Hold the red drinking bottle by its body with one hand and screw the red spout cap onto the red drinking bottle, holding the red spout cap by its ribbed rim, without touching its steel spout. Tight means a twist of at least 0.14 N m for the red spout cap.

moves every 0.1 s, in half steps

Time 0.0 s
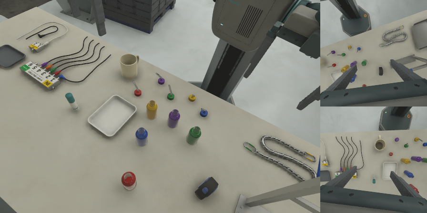C555 R450589391500600500574500432128e468536474 L578581322500600500574500432128e662528319

R501498502500500500495 L501498502500500500497
R506502500500504500500 L493504498500492503500
R510508499500510500482 L479512491498482507487
R520520496500522500500 L455528481497460515500
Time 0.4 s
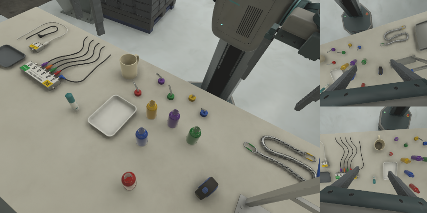C555 R451590391500600500571500430110e468536474 L576582321498600500578502437124e661528318

R532534494500534500484 L427542470497438527478
R542548490500546500500 L405554460497420534500e480516489
R551558488500556500485 L394560454503410540491e477516488
R556564486500564500500 L389562450508406543500
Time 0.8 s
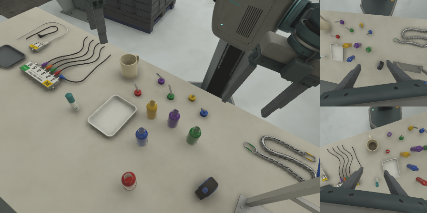C555 R458599389500600501549501413079e468537474 L560592314481598494596518479097e658531317

R561566485499566498487 L386564450512408545493
R562568483499566498500e501506483 L386562450516410547500
R561568485499566498486e503504479 L387564452520412548492
R562568486500566500500 L387562452525414550500
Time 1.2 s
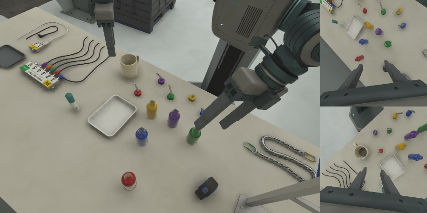C555 R467609386500600500516500401052e468538472 L542602306463592489588539526082e653536314

R562566486500566500491 L387560452529418552493e453540482
R561568485500564500500 L387560452534422552500
R561568485499564498500 L387560452537424552497
R561568485497562500500 L387560452540428553500
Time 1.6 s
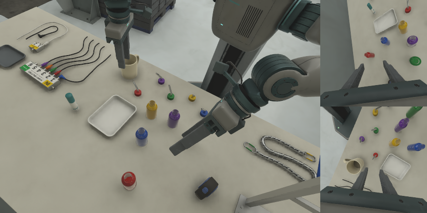C555 R478623383500600501473500404043e469538467 L521614297442580482546550574072e645543311

R561568485497562500500e509506458 L389560453543432553500
R556572486500558500500e511508454 L390560455547436555500
R549576487499556498500e511512451 L390560455550440555500
R535576491499546498500 L400568457553444555500
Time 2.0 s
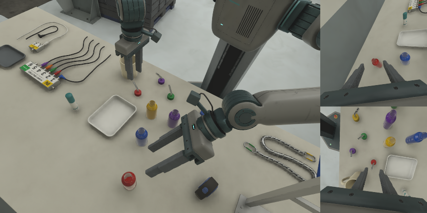C555 R486634380500600500445500416043e470539460 L504623289429568478506536593072e634556308

R519570497499536498500 L412574465553448555500
R508558501500524500500 L438572474546458547500
R504542502500516500500 L463562484534468537500
R503524503498510501500 L484538490521480524500
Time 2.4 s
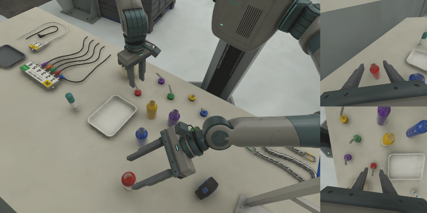C555 R489645380500600500431500427043e470542455 L491636284419554476475506597072e629580305

L496520495
hold
hold
hold
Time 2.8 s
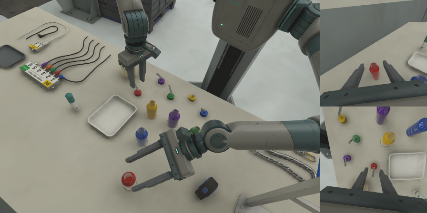C555 R489646380500600500430500429043e470543455 L491639284417550474470500595072e630587305

R500500500
hold
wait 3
R503496503 L501496504
L501494507
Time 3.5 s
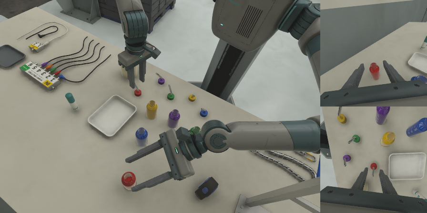C555 R489647380500600500430500429043e470543455 L490639284417550474470500595072e630587305

hold
hold
hold
L501500502
R501508502 L498514501
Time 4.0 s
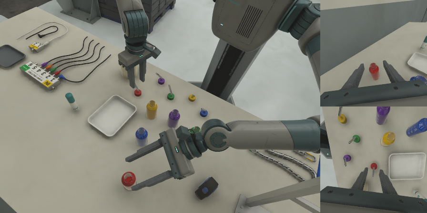C555 R489646380500600500430500429043e470543455 L490638284417550474470500595072e630587305

R503520503 L494530500e483518504
R503538503e490538488 L489552499e477532507
R503550503e484554490 L485566495e471542509
R503554503e482558489 L483572496e471550509
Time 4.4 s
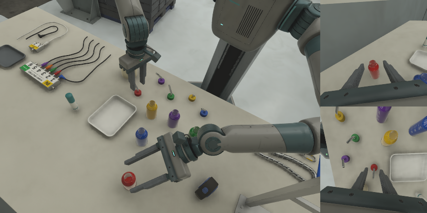C555 R489652380500600500430500429043e469547454 L489646283417550474470500595072e627592306

R501552502e488548486 L483564496e471548512
R501544502e494534487 L486552499e474540512
R503536500 L489540499
R501526502 L492530499
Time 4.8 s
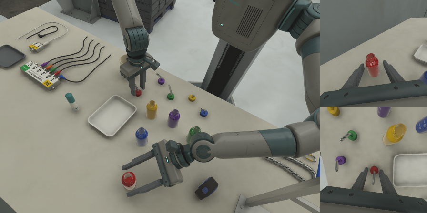C555 R489660380500600500430500429043e467554453 L486656283417550474470500595072e624599308

R501518502 L494522500
L498512501
hold
R501500502
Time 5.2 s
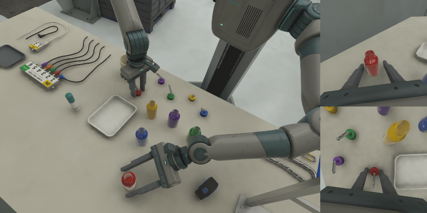C555 R489663380500600500430500429043e467555452 L485659282417550474470500595072e622601308

hold
hold
hold
R501498502500500500460 L501498502500500500460
R501498502500500500460 L501498502500500500460
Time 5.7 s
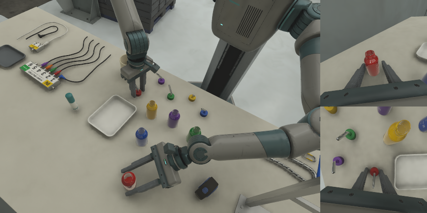C555 R489663380500600500430500429030e467555452 L485659282417550474470500595047e622601308

R501498502500500500460 L501498502500500500460
R501498502500500500490 L501498502500500500490
R501494502500500500490 L501494502500500500490
R501484502500500500490 L501480502500500500490
R501468502500498500500 L501460504
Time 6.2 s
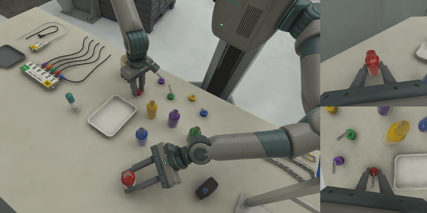C555 R489662380500600500430500429031e467555452 L485659282417550474470500595044e622600308

R501442502500490500500 L501428504e499446493
R501416502500480500500 L501400507e501424492
R503396497500466500500e505472512 L504384523499504498500e505406490
R505386493500454500500e510454515 L509384547500510497500
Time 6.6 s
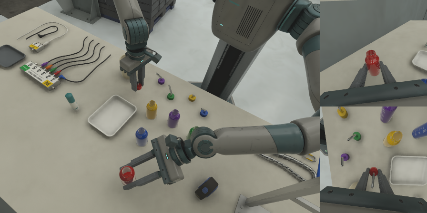C555 R489650380500600500437500422031e467549456 L485644283417550474470500596044e624590307

R507384484500446500500e515454503 L512410585502518496500
R509384477500442500500e520454493 L516440613502524496500
R512384468502440499500e523464483 L517470633502530496500
R513386463500440500500 L519486642502532496500
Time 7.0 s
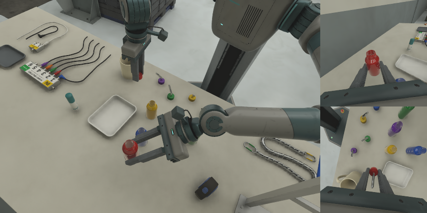C555 R490630376500600500466500406031e470541456 L487632300416552484482500598044e627578306

R516388457500438500500 L519496645500532497500
R516390454500434500500 L520496646502532499500e503490500
R520396446501424502500 L519496647500532500500e500494500
R520406438500414500500 L520496646501532502500e496492501
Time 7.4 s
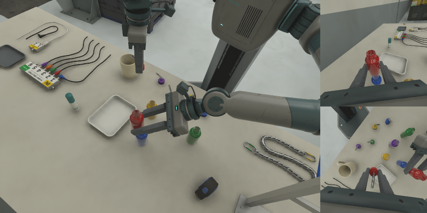C555 R493612368500600500505500400031e475537451 L490631324415553500500500600044e629577305

R524432427500402500500 L520498643501532504500
R526460420500398500500 L518498635501530504500
R522496431498410501500e531526426 L514498609501524504500
R518520447498430501500 L511496580501518504500
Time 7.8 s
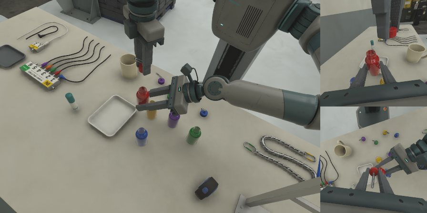C555 R497603355501600501558500419031e481538439 L493631346415551515517500599044e628579305

R511530472498456501500 L508496549
R505526488498476501500 L504496526501506502500
R502520499
R501514502
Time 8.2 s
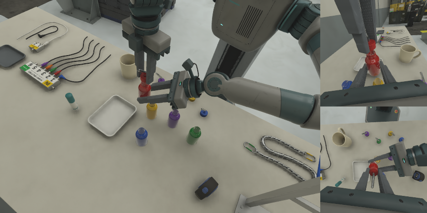C555 R498608351500600500573500432031e482541435 L494630352415550519522500598044e627580305

R500510503
R501508502
hold
hold
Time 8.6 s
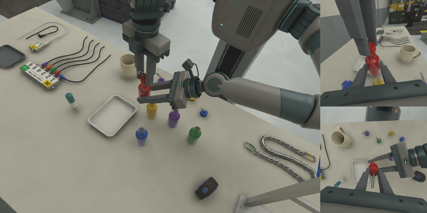C555 R498610351500600500574500432031e481542435 L494631352415550519522500598044e627580305

L501498502
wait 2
R500502503
R498506504
R498510504
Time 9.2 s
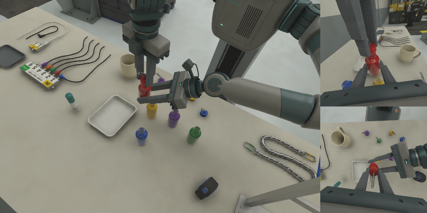C555 R498610351500600500574500432031e481543435 L494631352415550519522500598044e627580305

R498512504
R500512503
R501512502
R501512502
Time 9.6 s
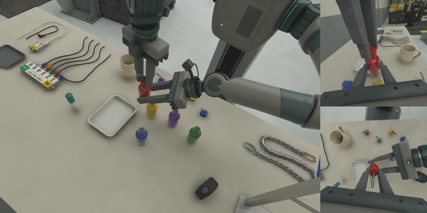C555 R498613351500600500574500432031e481544435 L494631352415550519522500598044e627580305

R500512503
R500510503
R500510503
R501498502 L501498502
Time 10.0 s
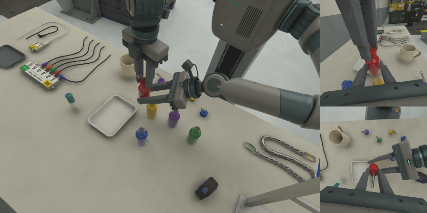C555 R497614351500600500574500432031e480545435 L494631352416550519522500598044e627580306

hold
R503496503
L503498503
hold
R500498503
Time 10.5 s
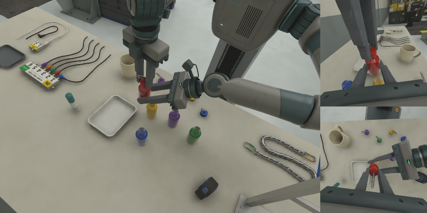C555 R498614351500600500574500432031e480544435 L494631352415550519522500598044e628580305

R500498503500504500500
R500500503500520500500
R500500503500540500500
R500500503500572500500
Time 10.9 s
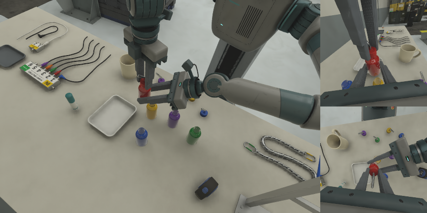C555 R498614351500600500566500425031e480544435 L494631352416550519522500598044e627580305

R500500503500598500500
R500500506500616500500e511478498
R500500506500624500500
R501500504500628500500
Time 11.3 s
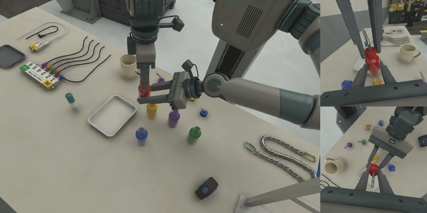C555 R497614351500600500500500400031e482540435 L494631352416550519522500597044e627580305

R501500504500630500500e517474496
R501500504500630500500
R501498504500630500500
R501498504500630500500e522472495
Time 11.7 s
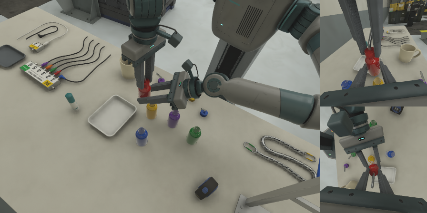C555 R498614352500600500430500428031e485535435 L494631352416550519522500597044e627580306

R501500504500630500500
R503500503500630500500
R503500503500630500500
R503500503500630500500e531470490
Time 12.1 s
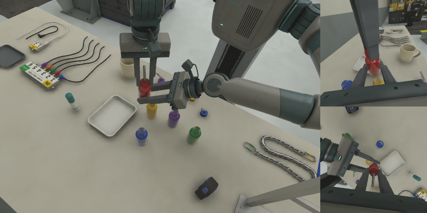C555 R498614352500600500400500497031e489530435 L494631352416550519522500597044e627580306

R503500503500630500500
R503500503500630500500
R503498503500630500500
R503500503500630500500e539470485
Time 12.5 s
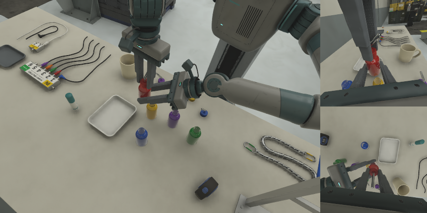C555 R498614352500600500427500568031e494524434 L494631352416550519522500597044e627580305

R501500502500630500500
R501500502500630500500
R501500502500628500500
R501500502500626500500e535484483
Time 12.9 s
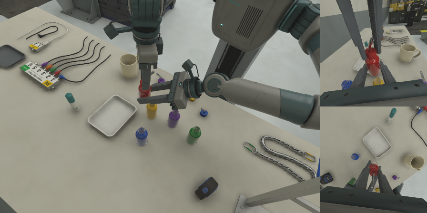C555 R498615351500600500494500600031e502518432 L494631352416550519522500597044e627580305

R501500502500626500500e516496488
R501500502500624500500e505504490
R500500503500624500500e493512492
R500500503500622500500e479522497
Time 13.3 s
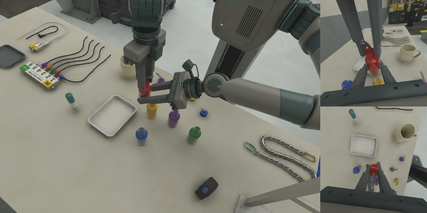C555 R498615351500600500563500578031e504516431 L494631352415550519522500597044e627580305

R500500503500616500500e466530500
R500500503500596500500e473526499
R500502503500570500500
R500500503500540500500
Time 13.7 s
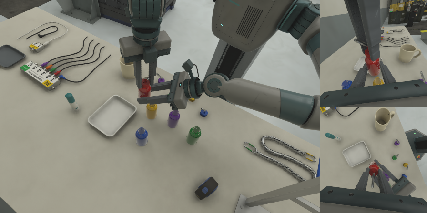C555 R498615351500600500594500534031e501519432 L494631352415550519522500598044e628580305

hold
R500500503500506500500
R500500503
hold
hold
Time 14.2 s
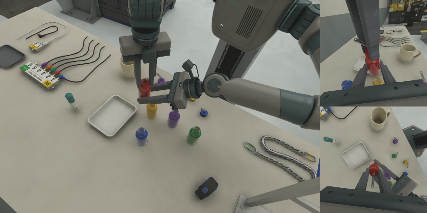C555 R498615351500600500596500530031e501519432 L494631352415550519522500598044e627580305

R501500504500500500517
hold
hold
hold
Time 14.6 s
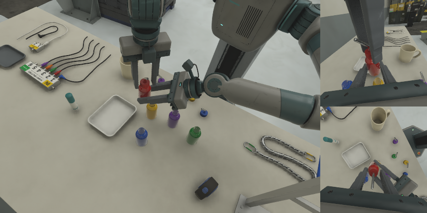C555 R498615351500600500596500529048e501519432 L494631352415550519522500598044e628580305

R501492502500492500524
R501484502500476500500
R501480502500450500511
R501482504500420500500e466528506
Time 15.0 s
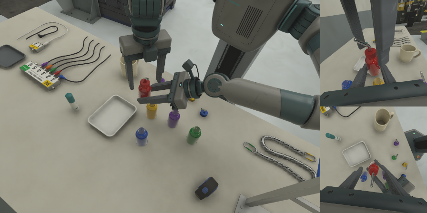C555 R498613351500600500591500541083e500519433 L494631352415550519522500598044e628580305

R501488504500394500500e450546509
R501494504500380500500e448552507
R500496503500374500500
R500496503500372500500
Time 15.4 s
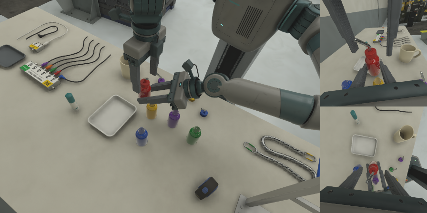C555 R498612351500600500546500589083e492526435 L494631352415550519522500598044e628580305

R501496504500370500500
R501498504500370500500
R500498503499370498500
R500500503499370498500
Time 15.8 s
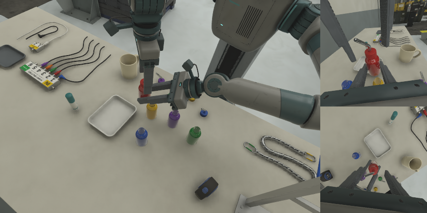C555 R498612351500600500480499598083e487532435 L494631352415550519522500598044e628580305

R498498504500372500500e480534499
R500498503498370501500
R501498502500370500496
R500498503500370500500
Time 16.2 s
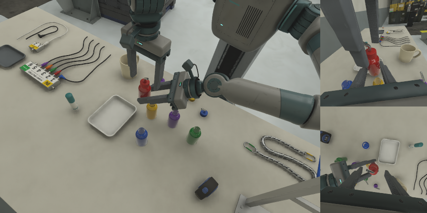C555 R498612352500600500412500548082e483538436 L494631352415550519522500598044e628580305

R500498503500372500486
R500498503500370500500e488530495
R501498502500370500516
R501498502500370500500
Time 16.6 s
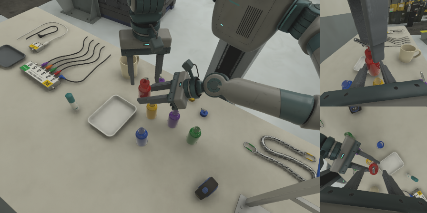C555 R498612352500600500404500473068e481542435 L494631352415550519522500598044e628580305

R501500502500370500500
R500500503500370500500e492528494
R501498502500370500500
R500498503500370500500
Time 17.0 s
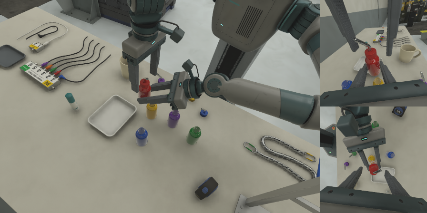C555 R498612351500600500442500419084e479547435 L494631352415550519522500598044e628580305

R501496502500370500500
R500498500500370500500
R501498502500372500500e498522491
R501498502500372500500
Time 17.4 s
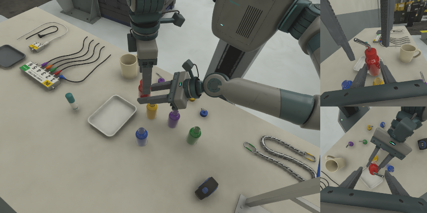C555 R498612351500600500525500403084e478551434 L494631352415550519522500598044e628580305

R501498504500370500500
R501498504501370502500
R500500503500372500496
R501502502500376500500e499518490
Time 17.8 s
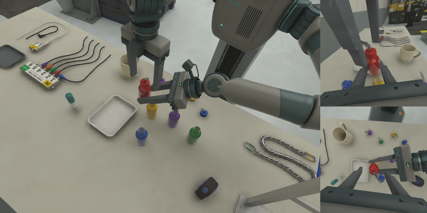C555 R498612351500600500585500447084e477554434 L494631352415550519522500598044e628580305

R501508502500392500480
R501514502498416501500
R503518503498444501500
hold
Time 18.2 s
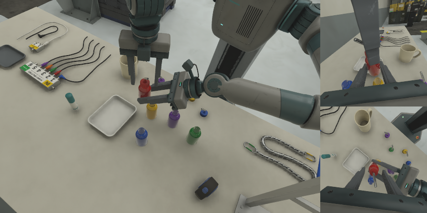C555 R498614351500600500600500499064e476557433 L494631352415550519522500598044e628580305

hold
R501498502500498500500
hold
hold
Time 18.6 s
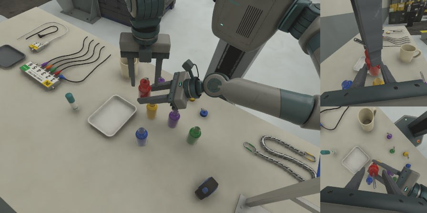C555 R498615351500600500600500504064e476558433 L494631352415550519522500598044e628580305

R500498503
hold
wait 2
R501498502500500500460
R501498502500500500460
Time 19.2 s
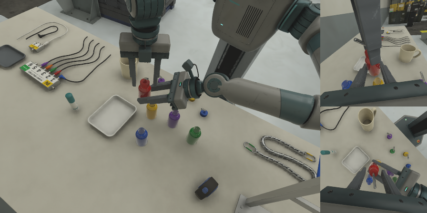C555 R498615351500600500600500504057e476558433 L494631352415550519522500598044e628580305

R501498502500500500460
R501498502500500500469
R501498502500502500500
R501498502500516500500
R500498503500538500500
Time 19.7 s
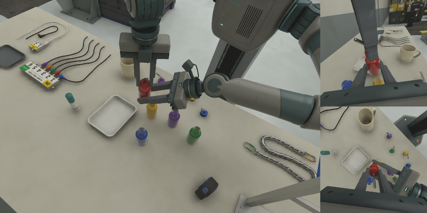C555 R498615351500600500600500502031e476558433 L494631352415550519522500598044e628580305

R500498503500570500500
R500498503500598500500
R500498503500618500500e506484500
R501498502500630500500
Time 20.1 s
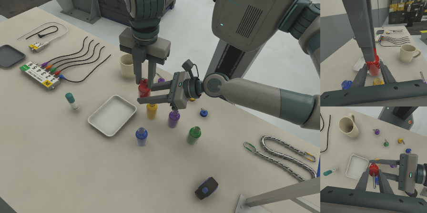C555 R498615351500600500588500453031e477556434 L494631352416550519522500598044e627580305

R501498502500634500500
R501498502500634500500
R501498502500634500500
R500500503500636500500
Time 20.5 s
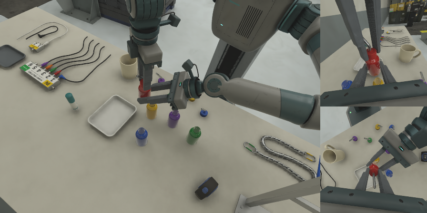C555 R498615351500600500529500404031e477553434 L494631352416550519522500598044e627580305

R500498503498636501500e507478499
R500498503498636501500
R501498504500634500500
R503500503500634500500
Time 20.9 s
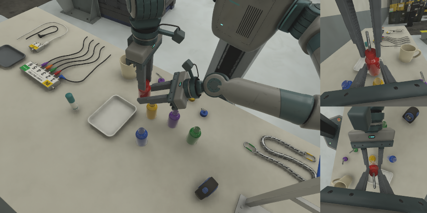C555 R498615351500600500451500413031e478549435 L494631352415550519522500597044e627580305

R500500503500634500500e511476498
R500498503500636500500
R500498503500636500500
R501498502500634500500
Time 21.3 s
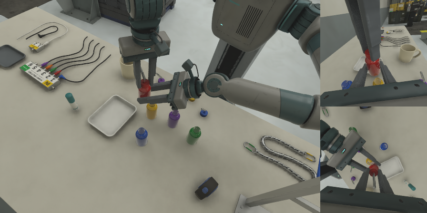C555 R498615351501600500403501475031e480545435 L494631352416550519522500597044e627580305

R501498502501630502500
R501498502501624502500
R503498503498604501500
R501498504498580501500e511482498
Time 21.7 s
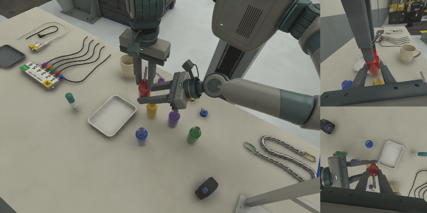C555 R498615351500600500411500546031e482541435 L494631352415550519522500597044e628580305

R501498504500560500500
R500498503500548500500
R500498503500544500500
R500498503500542500500
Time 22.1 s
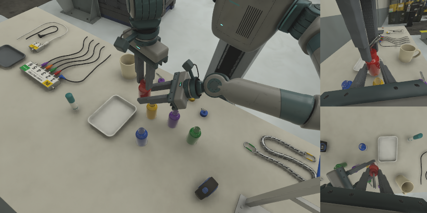C555 R498615351500600500431500572031e483538435 L494631352415550520523500597044e628580305

R500498503500542500500
R501498502500540500500
R501498502501532502500
R501498502500524503500
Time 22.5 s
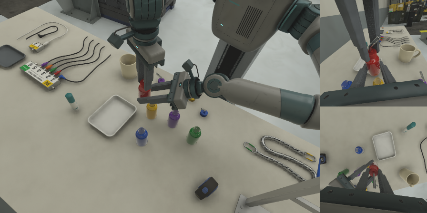C555 R498615351500600500448500586031e484537435 L494631352416550520523500597044e628580305

R501498502498520501500
R500498503500494500500 L501498502
hold
hold
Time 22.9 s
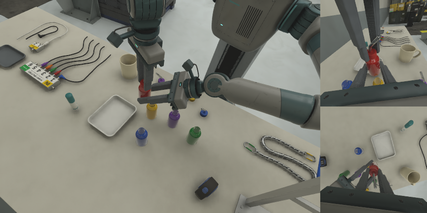C555 R498615351500600500450500587031e484537435 L494631352415550519521500598044e628580305

hold
R503498503500498500500
R503498503500498500521
hold
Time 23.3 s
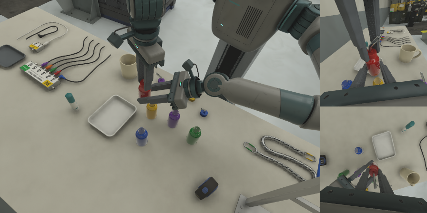C555 R498615351500600500449500586045e484537435 L494631352415550519522500598044e628581305

L500498503500502500500
L500498503500502500500
R500490503
R500474503
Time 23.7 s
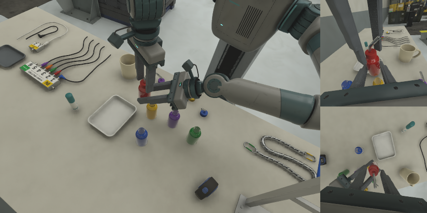C555 R498615351500600500448500586052e484537435 L494631352416550520523500597044e628580305

R500448503
R501416502
R502398514 L500498494500498500500
R500396537 L497498479500496500500
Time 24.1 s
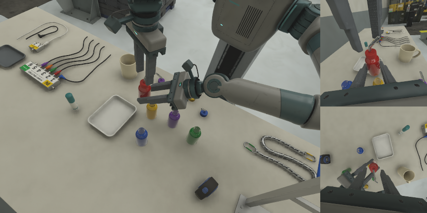C555 R498604352500600500448500586052e486532436 L494631352416550520523500597044e628580305

R499416567 L494500450499490498500
R497442592 L488500418499482496500e498484501
R497468598 L484500392499476496500e498484501
R496482585 L480500375499472496500e498482501
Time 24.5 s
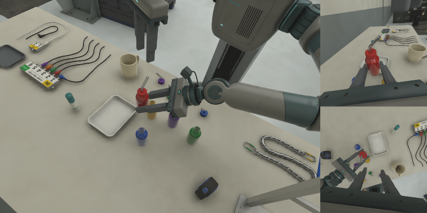C555 R497593362500600500448500586052e483525449 L493631342415551514516500599044e628578305

R499490557 L480502367499470496500
R501496528 L481500364499470498500
L482502362499470498500e489506502
L483502364498470501500e489510502
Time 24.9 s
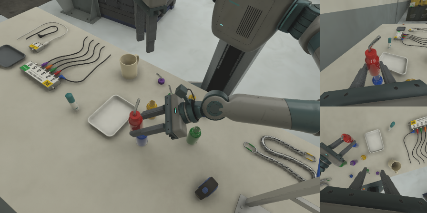C555 R497591371500600500448500586052e481524455 L489632317415553498498499600044e628577305

L482502365497470503500e484514503
L482506368497470503500e475520505
Re503500495 L482520375498472504500e473536505
Re503500495 L484542390498474504500e471552506
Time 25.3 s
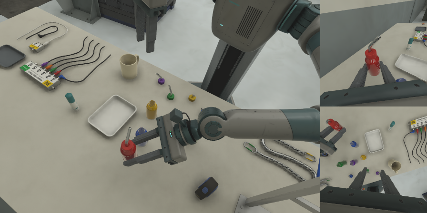C555 R497591371500600500448500586052e481524455 L485634294416552484481500598044e625579306

L489562417498480504500e474568507
L495576451498488504500e480576507
L499580477e485574507
L500574494e488566508
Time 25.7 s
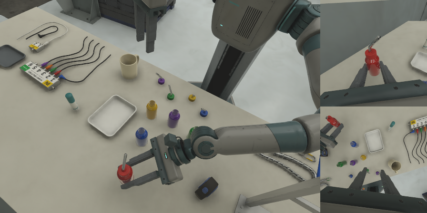C555 R497591371500600500448500586052e481524455 L484645282417550476473500596044e622590307

L501568502e487556509
L501556504
L500544503
L501534502
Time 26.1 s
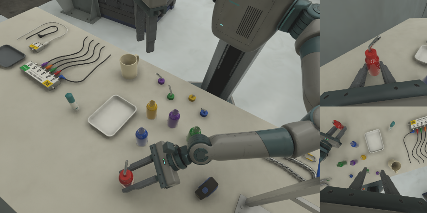C555 R497591371500600500448500586052e481524455 L484656282417550476472500596044e621598308

L501520502
L503510503
hold
hold
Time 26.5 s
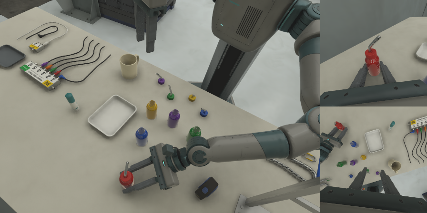C555 R497591371500600500448500586052e481524455 L484659282417550476472500596044e621601309

hold
L501498502500500500528
hold
hold
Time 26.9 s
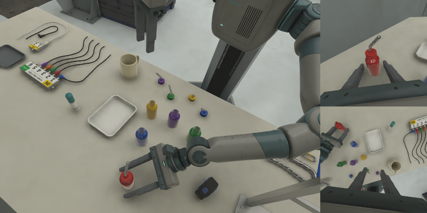C555 R497591371500600500448500586052e481524455 L484659282417550476472500596072e621601309

hold
L504490505
L508478506
L516460507500500500504
L525442510e524462488
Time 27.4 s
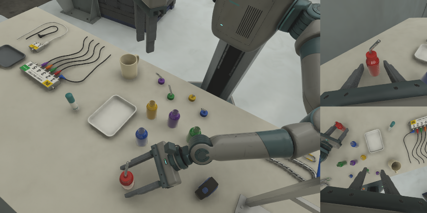C555 R497591371500600500448500586052e481524455 L485656282417550476472500596075e623600308

L535426513500500500505e535452486
L541416514e539442485
L547408518500500500506e551438485
Re499506496 L555406518e555438487
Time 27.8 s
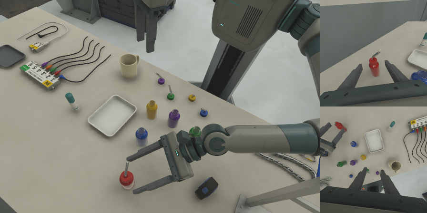C555 R497591371500600500448500586052e481523455 L492641285417550476472500596086e631591305

L562408520500500500508e561442488
Re499504496 L566412522e564444492
L561426522500500500503
L547444518
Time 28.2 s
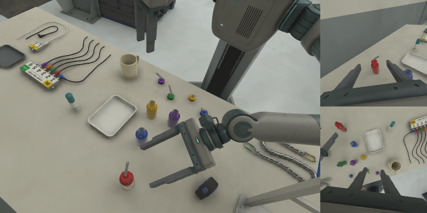C555 R497591371500600500448500586052e481524455 L503627288417549475472500596097e642582303

L529464512
L515482508
hold
L503496503
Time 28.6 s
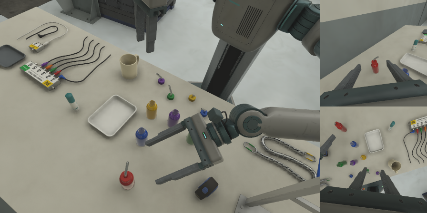C555 R497591371500600500448500586052e481524455 L506624289417549475472500596097e646579303

hold
hold
hold
hold
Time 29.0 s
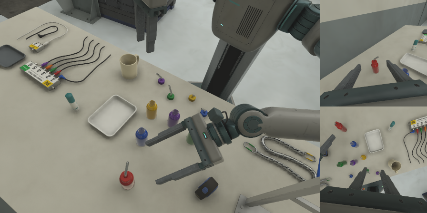C555 R497591371500600500448500586052e481524455 L506624289417549475472500596097e646579303

hold
hold
hold
hold
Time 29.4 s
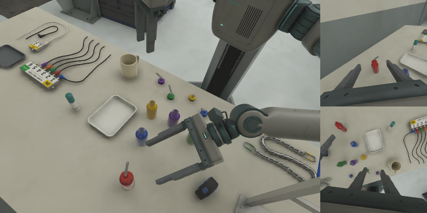C555 R497591371500600500448500586052e481524455 L506624289417549475472500596097e646579303

done
